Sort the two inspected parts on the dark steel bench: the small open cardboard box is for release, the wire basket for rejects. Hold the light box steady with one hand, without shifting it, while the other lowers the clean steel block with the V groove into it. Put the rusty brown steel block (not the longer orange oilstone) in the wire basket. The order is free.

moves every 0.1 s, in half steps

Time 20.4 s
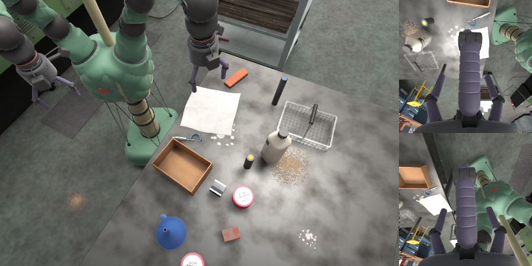C562 R376653365500600500400500504102e326591437 L494645370500600500400500504102e455595448

R498498502 L496496502
R498500504 L496500504
R498510504e504516496 L496508504e502516494
R496522504e502528496 L498522504e502530494
R496538502e502546496 L498538504e502546494
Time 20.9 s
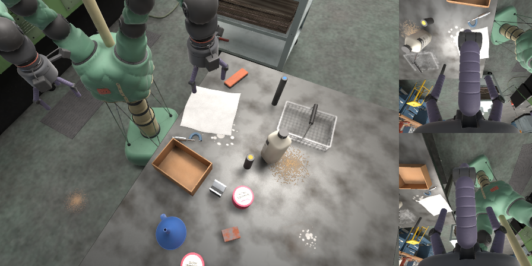C562 R376655365500600500400500504102e326593437 L494646370500600500400500504102e455596448

R496552502e502554496 L498552502e502554494
R498562502e502558494 L498562502e502556496
R498560502e502556496 L496558502e502556496
R498554502e502556496 L496554502e502556496
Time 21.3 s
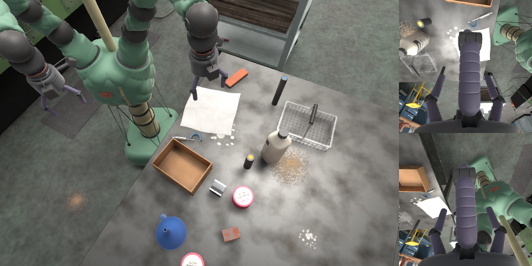C562 R376664365500600501400500504102e326601437 L494656370500600500400500504102e455605448

R498552502e502556496 L496550502e502556496
R496552504e502556496 L498550502e502558496
R496552504e502558496 L498550504e502558496
R496552504e502558496 L498552504e502560494
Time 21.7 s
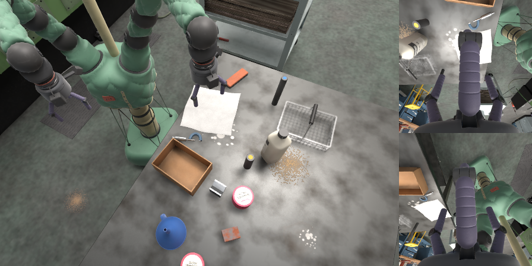C562 R376673365500600501400500504102e326610437 L494665370500600500400500504102e455613448

R498552502e504560496 L498552504e502560496
R498552502e504560496 L496552502e502560494
R498552502e504560496 L496552502e502560494
R498552502e504560496 L496552502e502560494
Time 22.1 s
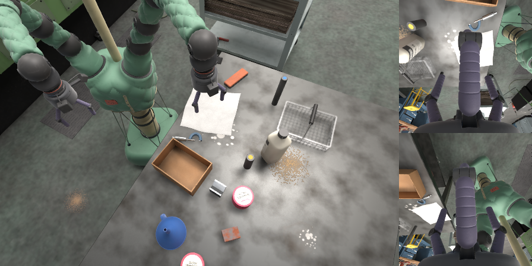C562 R376682365500600500400500504102e326619437 L494674370500600500400500504102e455623448

R498552502e502560496 L498552502e502560494
R498554502e504558496 L498552502e502558496
R498550502e502556496 L498550502e502558494
R496542504e504556498 L498540502e502558494
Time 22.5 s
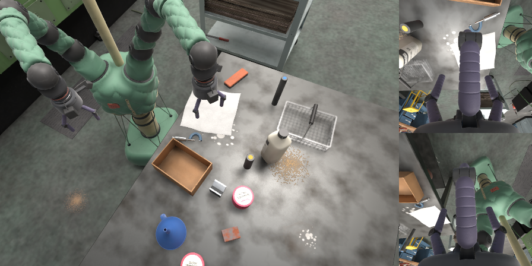C562 R376691365500600500400500504102e326629437 L494683370500600500400500504102e455632448

R496528504e504546498 L498526504e502546494
Le502528494
L496500504
R498498502
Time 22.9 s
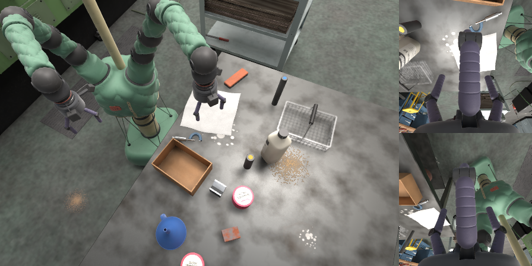C562 R376695365500600500400500504102e326634437 L494687370500600500400500504102e455637448

hold
hold
hold
R510504497498498498500 L498504494
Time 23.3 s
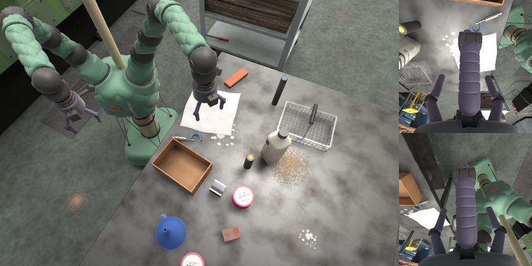C562 R376695365500600500400500504102e326634437 L494687370500600500400500504102e455637448

R523512490496494498500 L499512486500502498500
R546522476492484497500 L501526466498506494500
R563528465487474493460 L506540447497512490480
R577532458481464491460 L506550427495518484500
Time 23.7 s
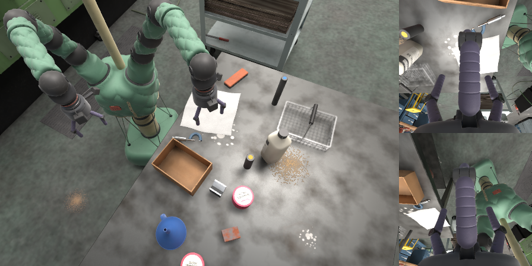C562 R381698362501600498400501499102e329636434 L494690367501600500400501505102e456639445

R583534455479460490460 L507556417492522481500
R585532455477458488500 L505560411492526479500
R587532455477458488460 L507562409492526479500
R587530455477458488470 L507562409492526479500
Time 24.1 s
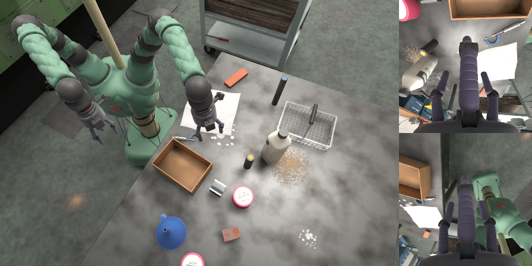C562 R394703355508599488403505477064e336639431 L496699353511599496402512518082e456644436

R588532453477458488500 L507560407492526479500
R586532453477458488500 L507562407490526479500
R587532455477458488500 L507562407490526479500
R587534455477458488500 L507564409490526479500
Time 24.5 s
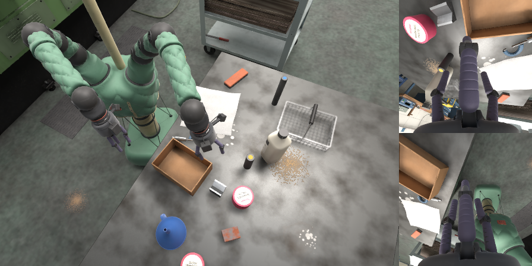C562 R411710346519596478413506451044e343644426 L498712336522597489409525532082e455650426

R585536457477458488500 L509564411492526479500
R585540455477458488500 L511566413492526479500
R583542457477458488500 L511568415492524479500
R579548458477460490500 L512566423492522481500
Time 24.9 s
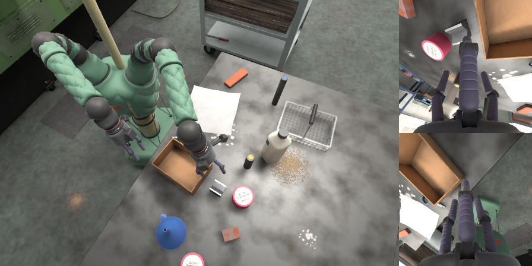C562 R425717338531591473427504431044e349651421 L500723321531593482418536544082e455659416

R573550462479464490500 L513562435493518483500
R558546469485472491500 L510550453495514488500
R540536479 L508536471
R521522488496492496500
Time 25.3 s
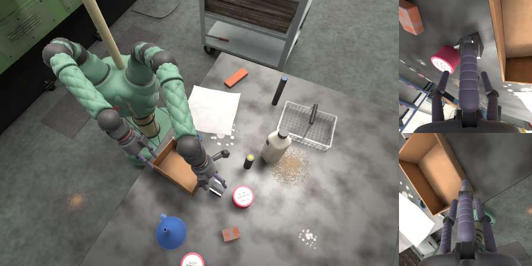C562 R435724333539587471440501420044e355658417 L501732312536590477424543550082e454667410

L500504496498500498500
hold
L498496502
hold
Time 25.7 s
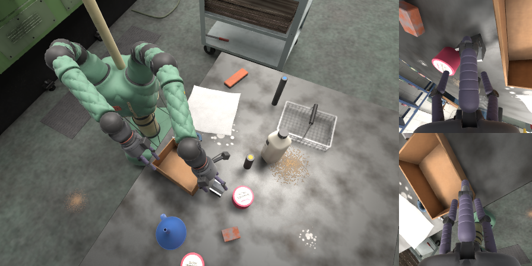C562 R437726332541587471441500419044e356660416 L502734310537590476425544550082e454668409

hold
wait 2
R496494504 L496492506
R496492504
L495492506
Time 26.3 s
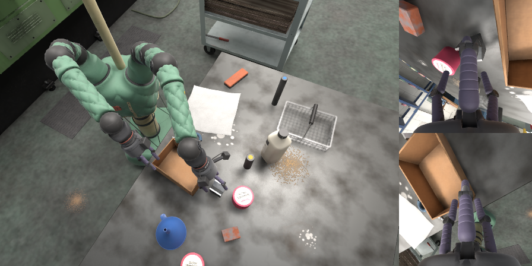C562 R437726332541587471441500419044e356660416 L502733311537590476425544549082e454667410

L496494504
hold
hold
R500508500 L504508498500500500491
R502520498 L507524493
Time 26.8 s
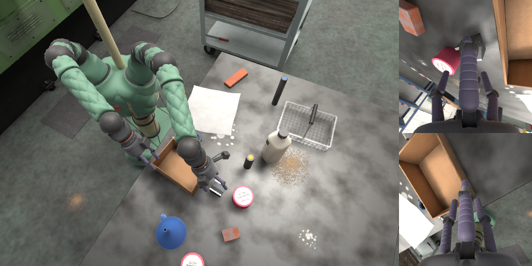C562 R437726332541587471441500419044e356660416 L502733311537590476425544550082e454667409

R507538493 L513546489
R509548491 L515560489
R509548493 L513560491
R506540496 L512548495
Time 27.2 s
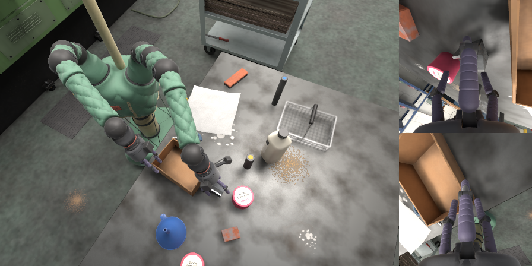C562 R439734330540587471441501419044e358664414 L504742308536590476425544550079e456674406

R504524498 L506530500
R502512500 L502514500
hold
R498500502 L498500502
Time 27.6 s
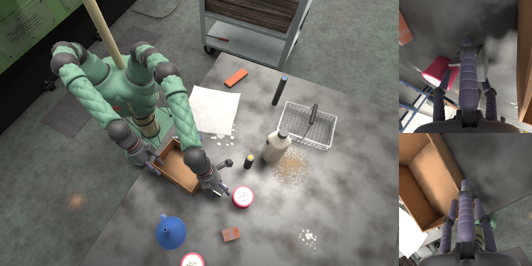C562 R440737330541587471441500419044e359666413 L506747308537590476425544550073e456676405

hold
hold
R498496504498500500464 L498496504500500500460
L496498504500500500460
L496498502500500500460
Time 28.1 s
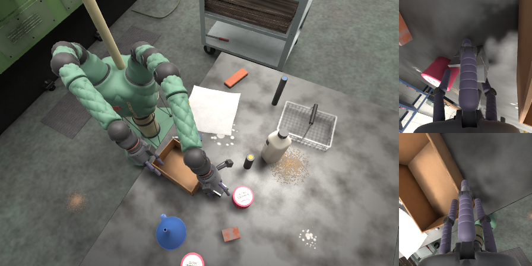C562 R440738330541587471441500419044e359665413 L506747308537590476425544550070e456676405

L496498502500500500460
L498496502500500500460
L498496502500500500460
L498496502500500500460
L498496502500500500460
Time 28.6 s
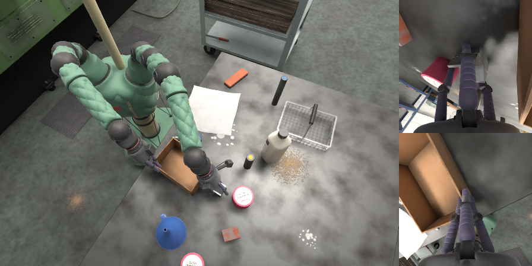C562 R440737330541586470441500419010e359665413 L506747308537590476425544550056e456677405

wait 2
L498490504
L496480504
L493454507
L487424509498502498500
L473392516498514498500
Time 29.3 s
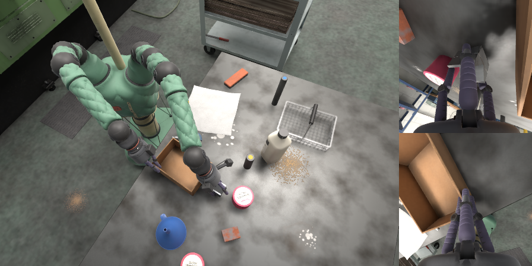C562 R440737329541587470441500419010e358665413 L505743308536590476425544550056e456674406

L456380524498526500500
L439382535500536500500
L421392542500540500500
L406412552500542500500
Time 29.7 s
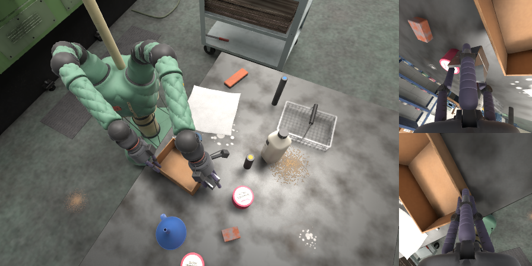C562 R440737330541587470441500419010e358665413 L499728311533590470433544559056e454659416

L394434557500544500500
R496496502500500500500 L390466559502542500500
L396494557502540500500
L419516543502528502500
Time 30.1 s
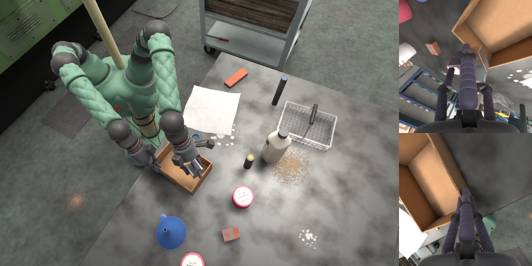C562 R440737330541587471441500419010e359665413 L480719321525590463451545575056e451646429

L448524528500518502500
L473520514
hold
hold
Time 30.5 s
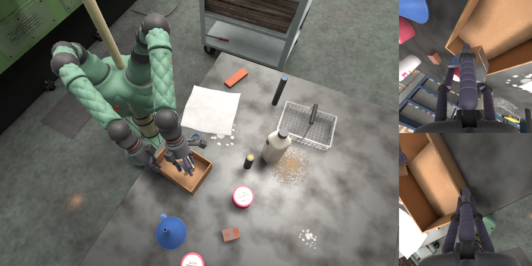C562 R440737330541587471441500419010e359666413 L474723324521590461457544579056e450644432

hold
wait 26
L496494504
L496500504
L496512504
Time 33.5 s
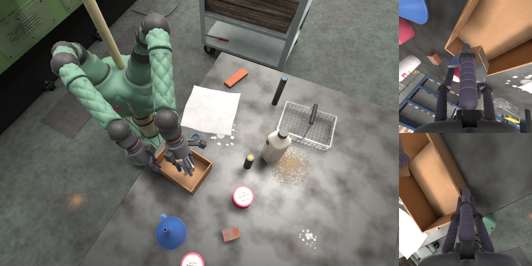C562 R440737330540587471441500419010e359665413 L474724324521590461457544579056e450644432

L498532504
L498552504
L498568504
L498576504
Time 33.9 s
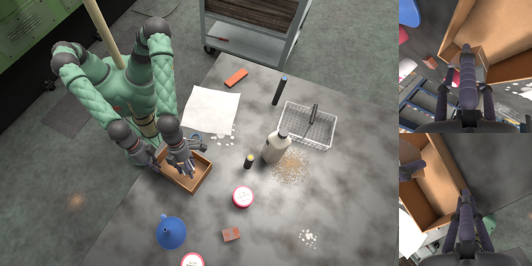C562 R440737330540587471441500419010e359665413 L474733324521590461457544579056e451646430

L496572504
L498562502
L496546502
L496532502
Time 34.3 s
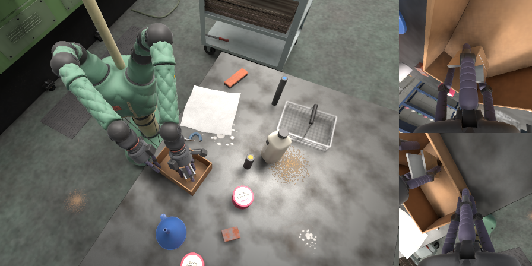C562 R440737330540587471441500419010e358665413 L474743324521590461457544579056e452650427

L496516504
L498506504
L498500504
hold
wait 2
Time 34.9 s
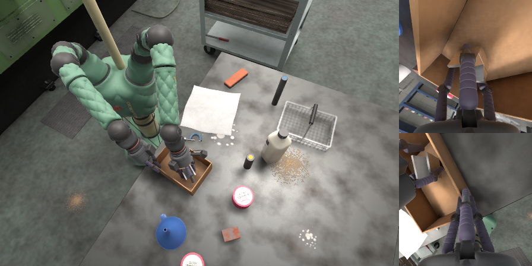C562 R440737330541587471441500419010e359665413 L474746324521590461457544579056e452651426

hold
L498496504500500500516
hold
hold
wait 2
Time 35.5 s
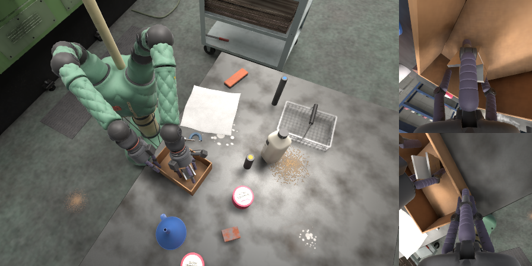C562 R440737330540587471441500419010e359666413 L474746324521590462457544579071e453651426

hold
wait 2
L496492502
L496484502
L496466502
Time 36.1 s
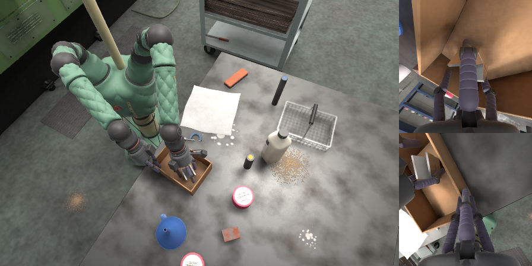C562 R440737330540587471441500419010e359666413 L474745324521590462457544579072e452650426

R498496502500500500534 L498446500
L504422494
L509406485498502498500
L523404464492504497500
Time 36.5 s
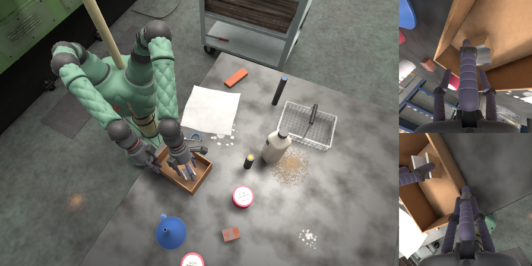C562 R440737330540587471441500419028e359666413 L475734323521590461457545579072e451648428

L536416445483506493500
L550436426475508490500
L557456415471510488523
L561472409469512486500
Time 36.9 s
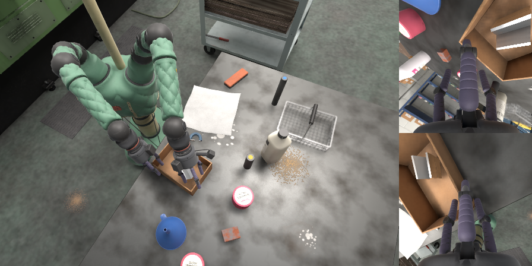C562 R440737330540587471441500419044e359666413 L482725313523584451463554575072e452649426

L561482405467512487500
R496492504 L563494405467512487500
R494486504 L563500405465512487500
R491468507 L563508407465512487500
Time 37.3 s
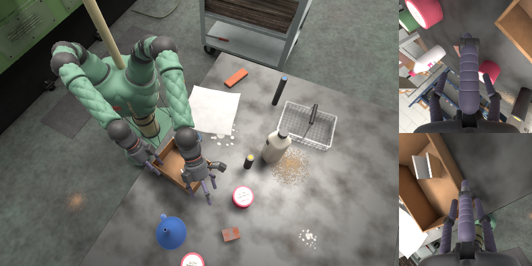C562 R439737330540587471441500419044e358665413 L493723295525571434473571565095e455657419

R485448511 L563512407465512487500
R471422518 L561518407467512487500
R454406524500500500540 L561520409467512485500
R432408530500500500540 L558524417469510486500
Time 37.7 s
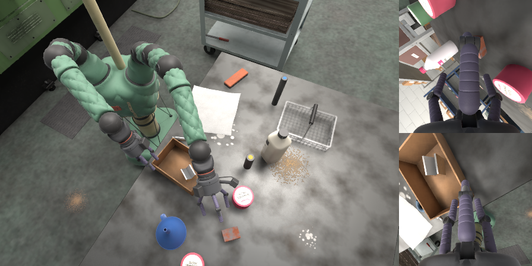C562 R436727332541587470441500419044e355659416 L502726281524558422481581555095e459671410

R420422532500500500540 L550524428473510488500
R426444528500500500540 L538520447479506492500
R444464523500500500540 L525514464
R467482515502500500540 L513508483
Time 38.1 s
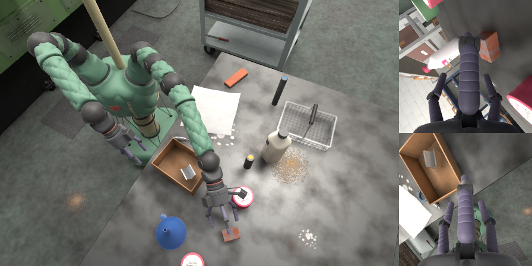C562 R425717336541586470441500419064e345649422 L510730270523547415488588545095e461688402

R485490507502500500539 L505502494
hold
R496496502
hold
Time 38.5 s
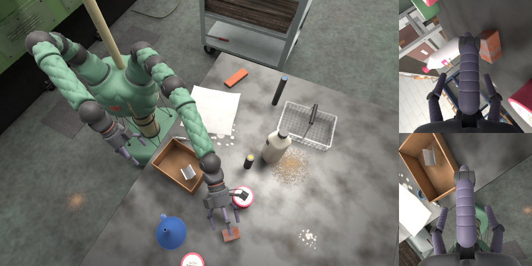C562 R423716336541587471441500419101e343648422 L511731269523546414488589544095e461692401

hold
hold
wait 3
L496496506
hold
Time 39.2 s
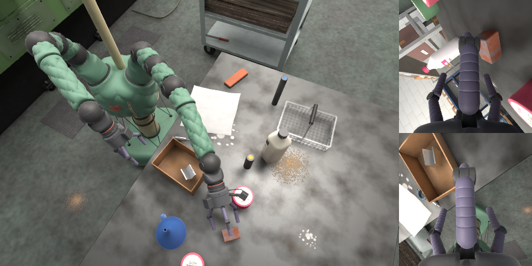C562 R423716336541587471441500419102e343648422 L510731269523546414488589544095e461691401

hold
hold
L502504502496500498500
L506514496494500498500
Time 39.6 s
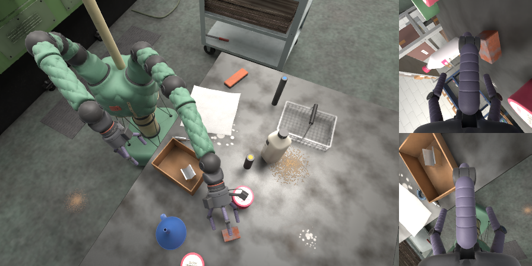C562 R423716336541587471441500419102e343648422 L511731269523545414488589544095e461691401

L513532489488500497500
L515542483482500495500
L517544483479500494500
L513540487481500493500
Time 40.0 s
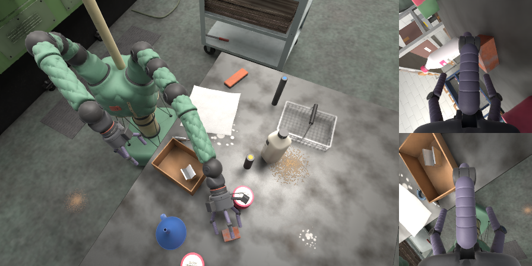C562 R423716336541587471441500419102e343648422 L514739266524537410490593536095e461701399

L507528491486500495500
L502518496
L498508498494500498500
L498504502
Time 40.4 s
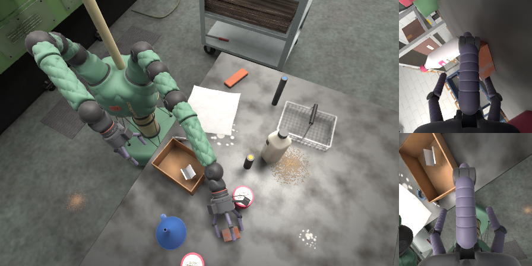C562 R423716336541587471441500419102e343648422 L515742264525532409492595531095e460711398

L496500504
hold
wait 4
L495496508500500500460
L495496506500500500460
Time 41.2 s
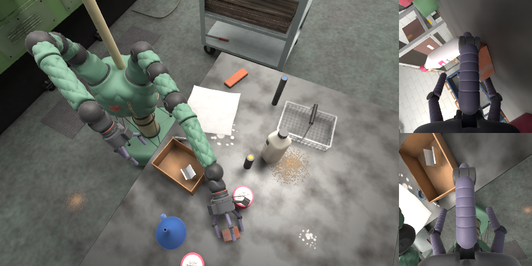C562 R423716336541587471441500419102e343648422 L515743263525531408492595530095e460713397

L495496506500500500460
hold
L495496508500500500460
L495494508500500500460
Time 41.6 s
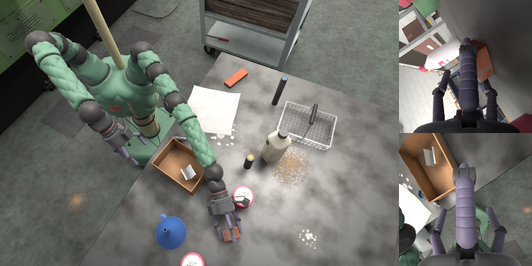C562 R423716336541587471441500419102e343648422 L515743263525532408492595531076e460714397

L495494508500500500460
L495494508500500500460
L495494508500500500460
hold
L495492510e498504502
L493486513502498500500e496492504
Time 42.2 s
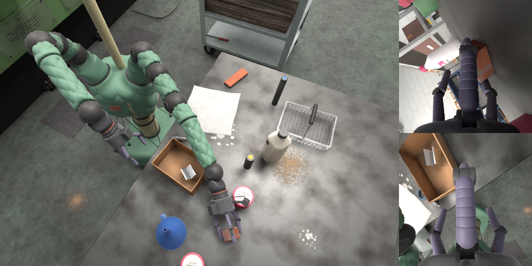C562 R423716336541587471441500419102e343648422 L515743263525532408492595531076e460713397

L490474521508498501500
L484460529516496505500
L481446536521494506500
L479438542523494508500
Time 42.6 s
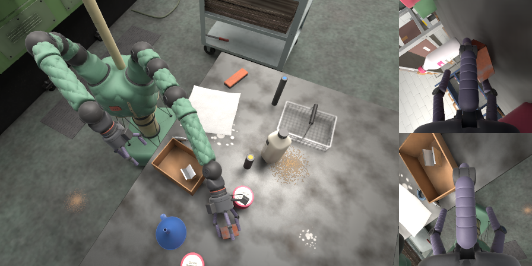C562 R423716336541587471441500419102e343648422 L513740266525539411489592537076e461701399

L479442544525492508500
L482444548527492508500
L480438554531490510500
L479434562533488509500
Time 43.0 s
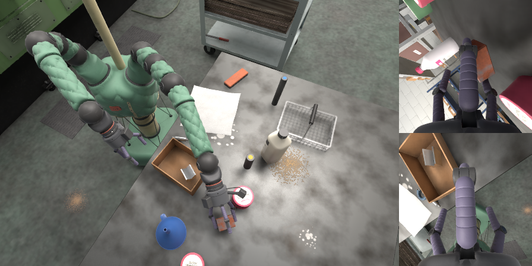C562 R423716336541587471441500419102e343648422 L510732273526553419483585550076e460686403

L481440560529490508500
L486452549521492506500
L492472531
hold
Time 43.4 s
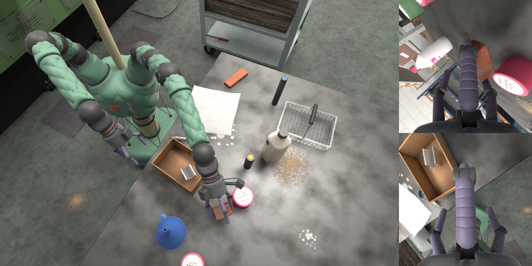C562 R423716337541587471441500419102e343648422 L508725280528564428477577560076e458677406

hold
hold
hold
hold
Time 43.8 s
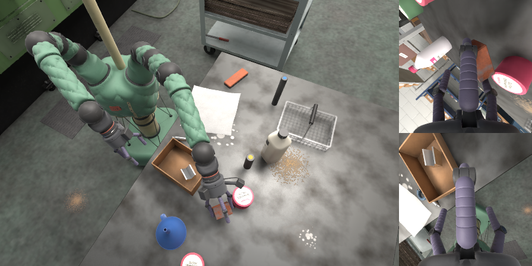C562 R423716336541587471441500419102e343648422 L508725281528565429476576560076e458677406

hold
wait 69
L495490512
L496486524
L496476554500496500500
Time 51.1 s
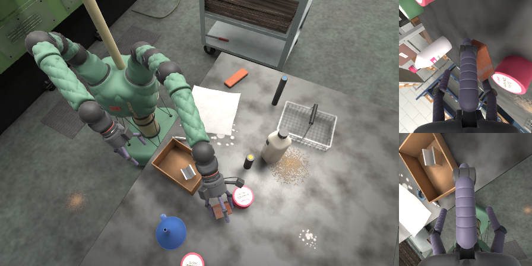C562 R423716336541587471441500419102e343648422 L507725282528565429476576560076e459675407

L497464587502492500500
L499456616502486502500
L503454634502482502500
L511456642504480504500
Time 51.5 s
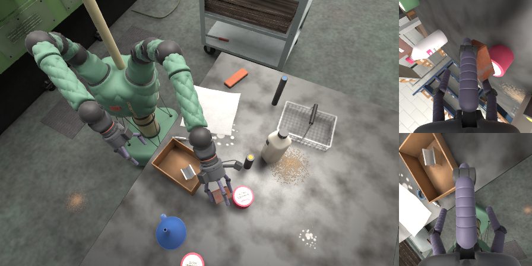C562 R423716337541587471441501419102e343648422 L508720297532565431473576559076e460659420

L518460643504478504500
L528462644504478504500
L534466644504478504500
L541468641504478504500
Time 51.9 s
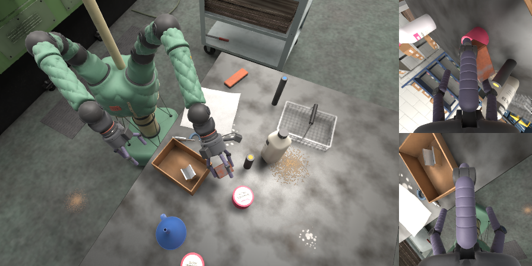C562 R423716336541587471441501419102e343648422 L511715317538566436465575557076e459646437

L547470639504476504500
L555474636504476502500
L563478633504476502500
L573482631504476502500
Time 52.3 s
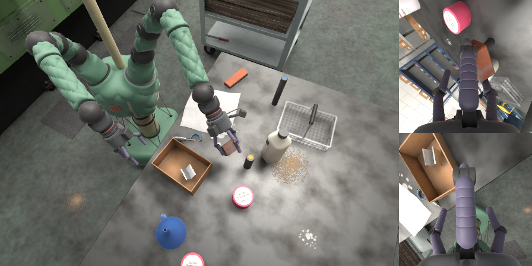C562 R423716336541587471441501419102e343648422 L520711341545568443456573552076e458639452

L579486628504476504500
L586490621504476504500
L592494617504478504500
L599498610504478502500
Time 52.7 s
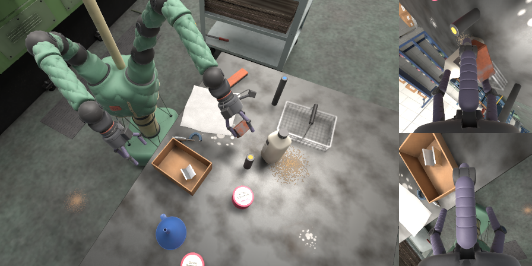C562 R423716336541587471441500419102e343648422 L534710361551570450448571548076e457636460

L605502604504478502500
L610506595502476502500
L615508587502476502500
L621514579502476502500
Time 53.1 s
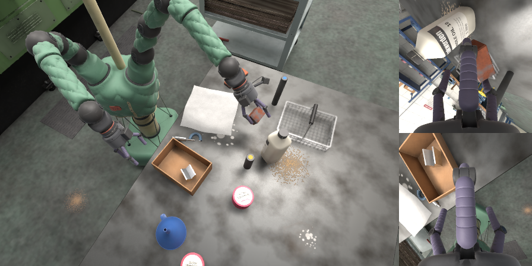C562 R423716336541587471441500419102e343648422 L550711375555572457442570543076e461637462

L626520568504478502500
L629526554504478502500
L630530540504478502500
L620532522502482502500
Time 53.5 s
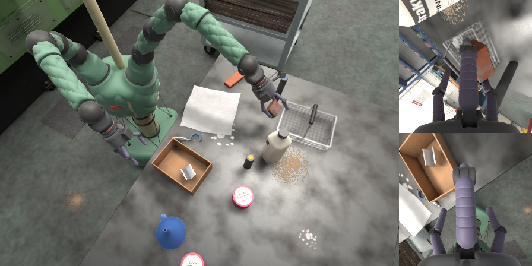C562 R423716336541586471441500419102e343648422 L571716385558573466436568537076e470645457

L607530507500486500500
L576522500500492500500
L548510498
L520500498
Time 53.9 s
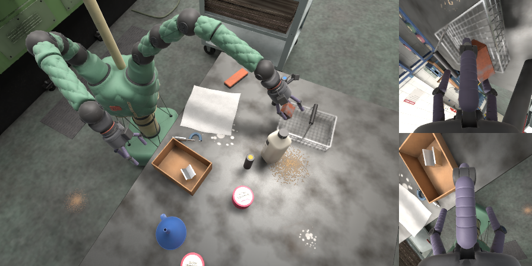C562 R423716336541587471441500419102e343648422 L589722387560574471433567532076e480655452

hold
hold
hold
hold
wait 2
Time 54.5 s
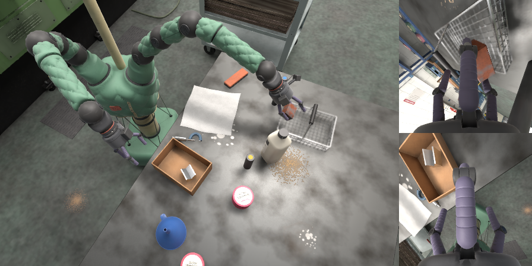C562 R423716336541587471441500419102e343648422 L590723386560574471433567532076e481656451

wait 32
L500498502
L506506500
L514522495498500498500
L521536492498500496500
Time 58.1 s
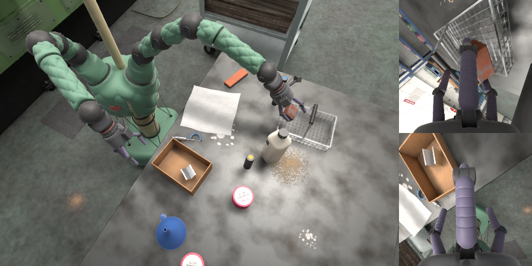C562 R423716336541587471441500419102e343648422 L591725386561574470433568532076e482658451

L525550490498500494500
L527554490497500492500
L529554488497500492500
L531552487496500494500
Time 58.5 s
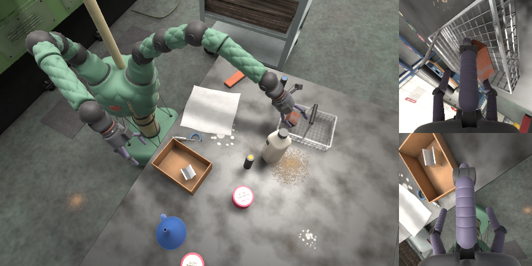C562 R423716336541587471441500419102e343648422 L596735383563571470436570531076e486665448

L529540488498500494500
L525532490498500496500
L517516493
L508506497500500498506
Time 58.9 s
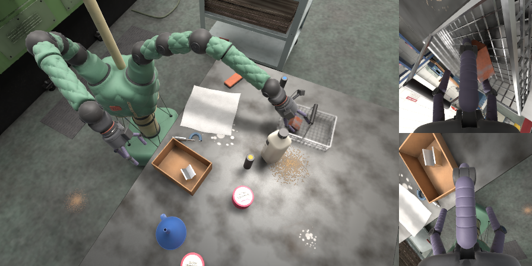C562 R423716336541587471441500419102e343648422 L601742381565569469437572530076e490672445

L498500500500500500500
L490502505502500504500
L487508507503500508500
L483512507503500510500
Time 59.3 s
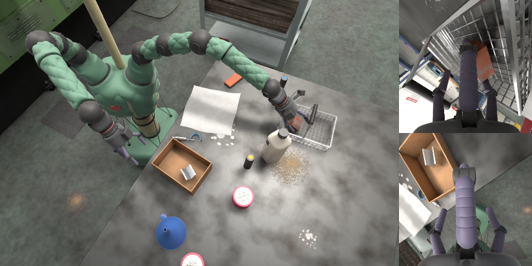C562 R423716337541587471441500419102e343648422 L601742381564570469437571531076e490673445

L483516507503500510500
L485520507
L487520507504500506500
L489520507506500505500
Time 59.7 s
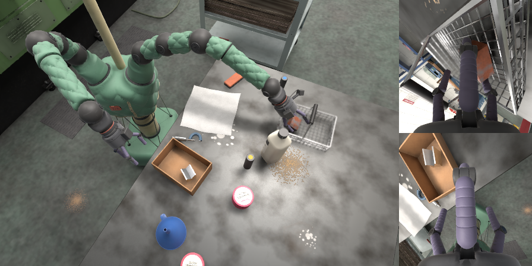C562 R423716337541587471441500419102e343648422 L600742382563571469435570530076e490673445

hold
L490520505506502505500
L490520505
hold
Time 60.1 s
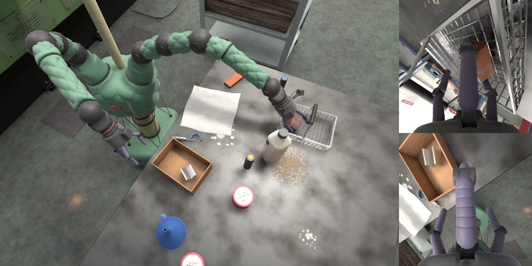C562 R423716337541587471441500419102e343648422 L600742382562572469434569530076e490673445

hold
L490520505506502504509
L490518505
hold
hold
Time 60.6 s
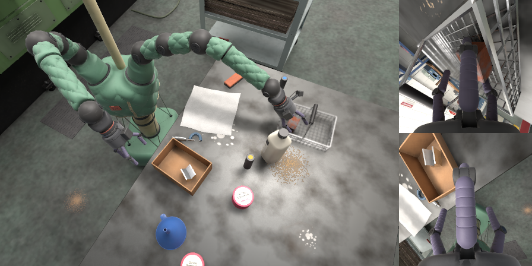C562 R423716336541587471441500419102e343648422 L599745382561574470434568531078e490673445

hold
L496500504502500500510
L496498504
L498492502
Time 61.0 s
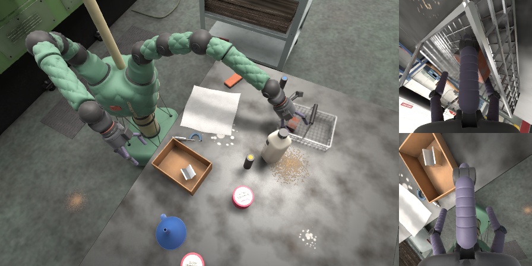C562 R423716336541587471441500419102e343648422 L599745382560574470433567532088e490674445

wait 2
L498494502
hold
L496492502500500500497
L496494502
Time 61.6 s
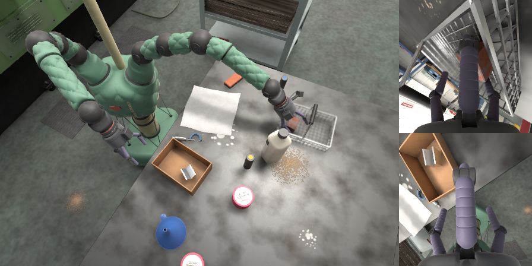C562 R423716336541587471441500419102e343648422 L599745382560574470433567532088e490673445

hold
hold
hold
hold
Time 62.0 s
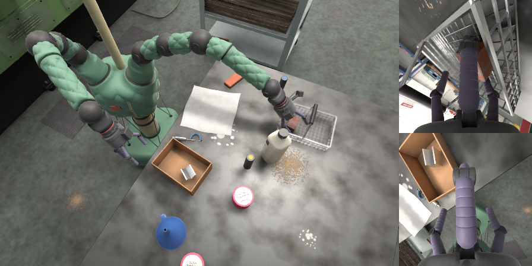C562 R423716336541587471441500419102e343648422 L599744382560574470433567532085e490673445

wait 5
L496490500
L496482502
L488464505
L481444510
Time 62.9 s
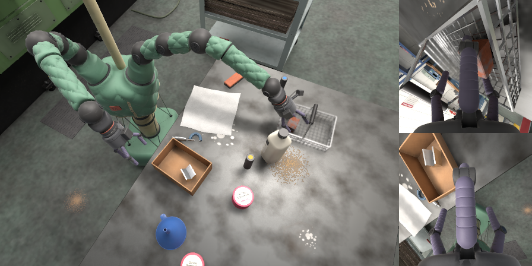C562 R423716336541587471441500419102e343648422 L598743382560574470433567532085e489672445

L463418513
L449396516
L439382517
L437378515500500500518
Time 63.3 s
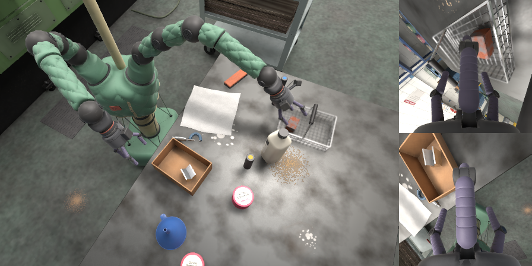C562 R423716337541587471441500419102e343648422 L590726384561574470434568532085e483660449

L443380511
L450386504
L462406501
L472432500
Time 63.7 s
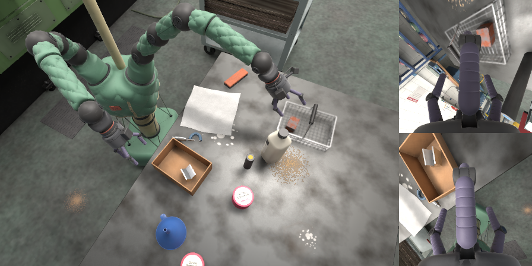C562 R423716337541587471441500419102e343648422 L583709385561574470434568532102e475650453

L484460501
hold
hold
hold
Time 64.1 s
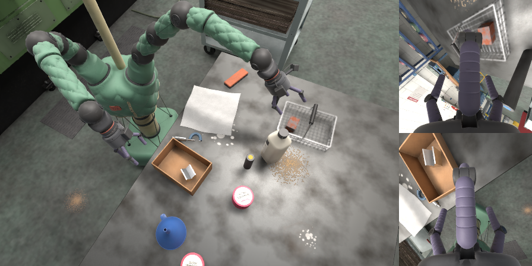C562 R423716336541587471441500419102e343648422 L582706385561574470434567532102e474648454

hold
hold
hold
hold
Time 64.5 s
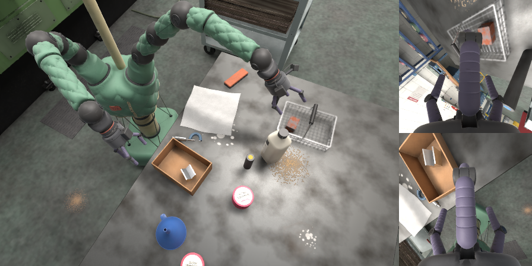C562 R423716336541587471441500419102e343648422 L582706385561574470434567532102e474648454

hold
hold
hold
hold
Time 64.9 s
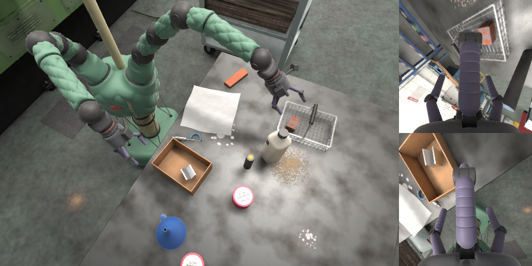C562 R423716336541587471441500419102e343648422 L582706385561574470434567532102e474648454

done
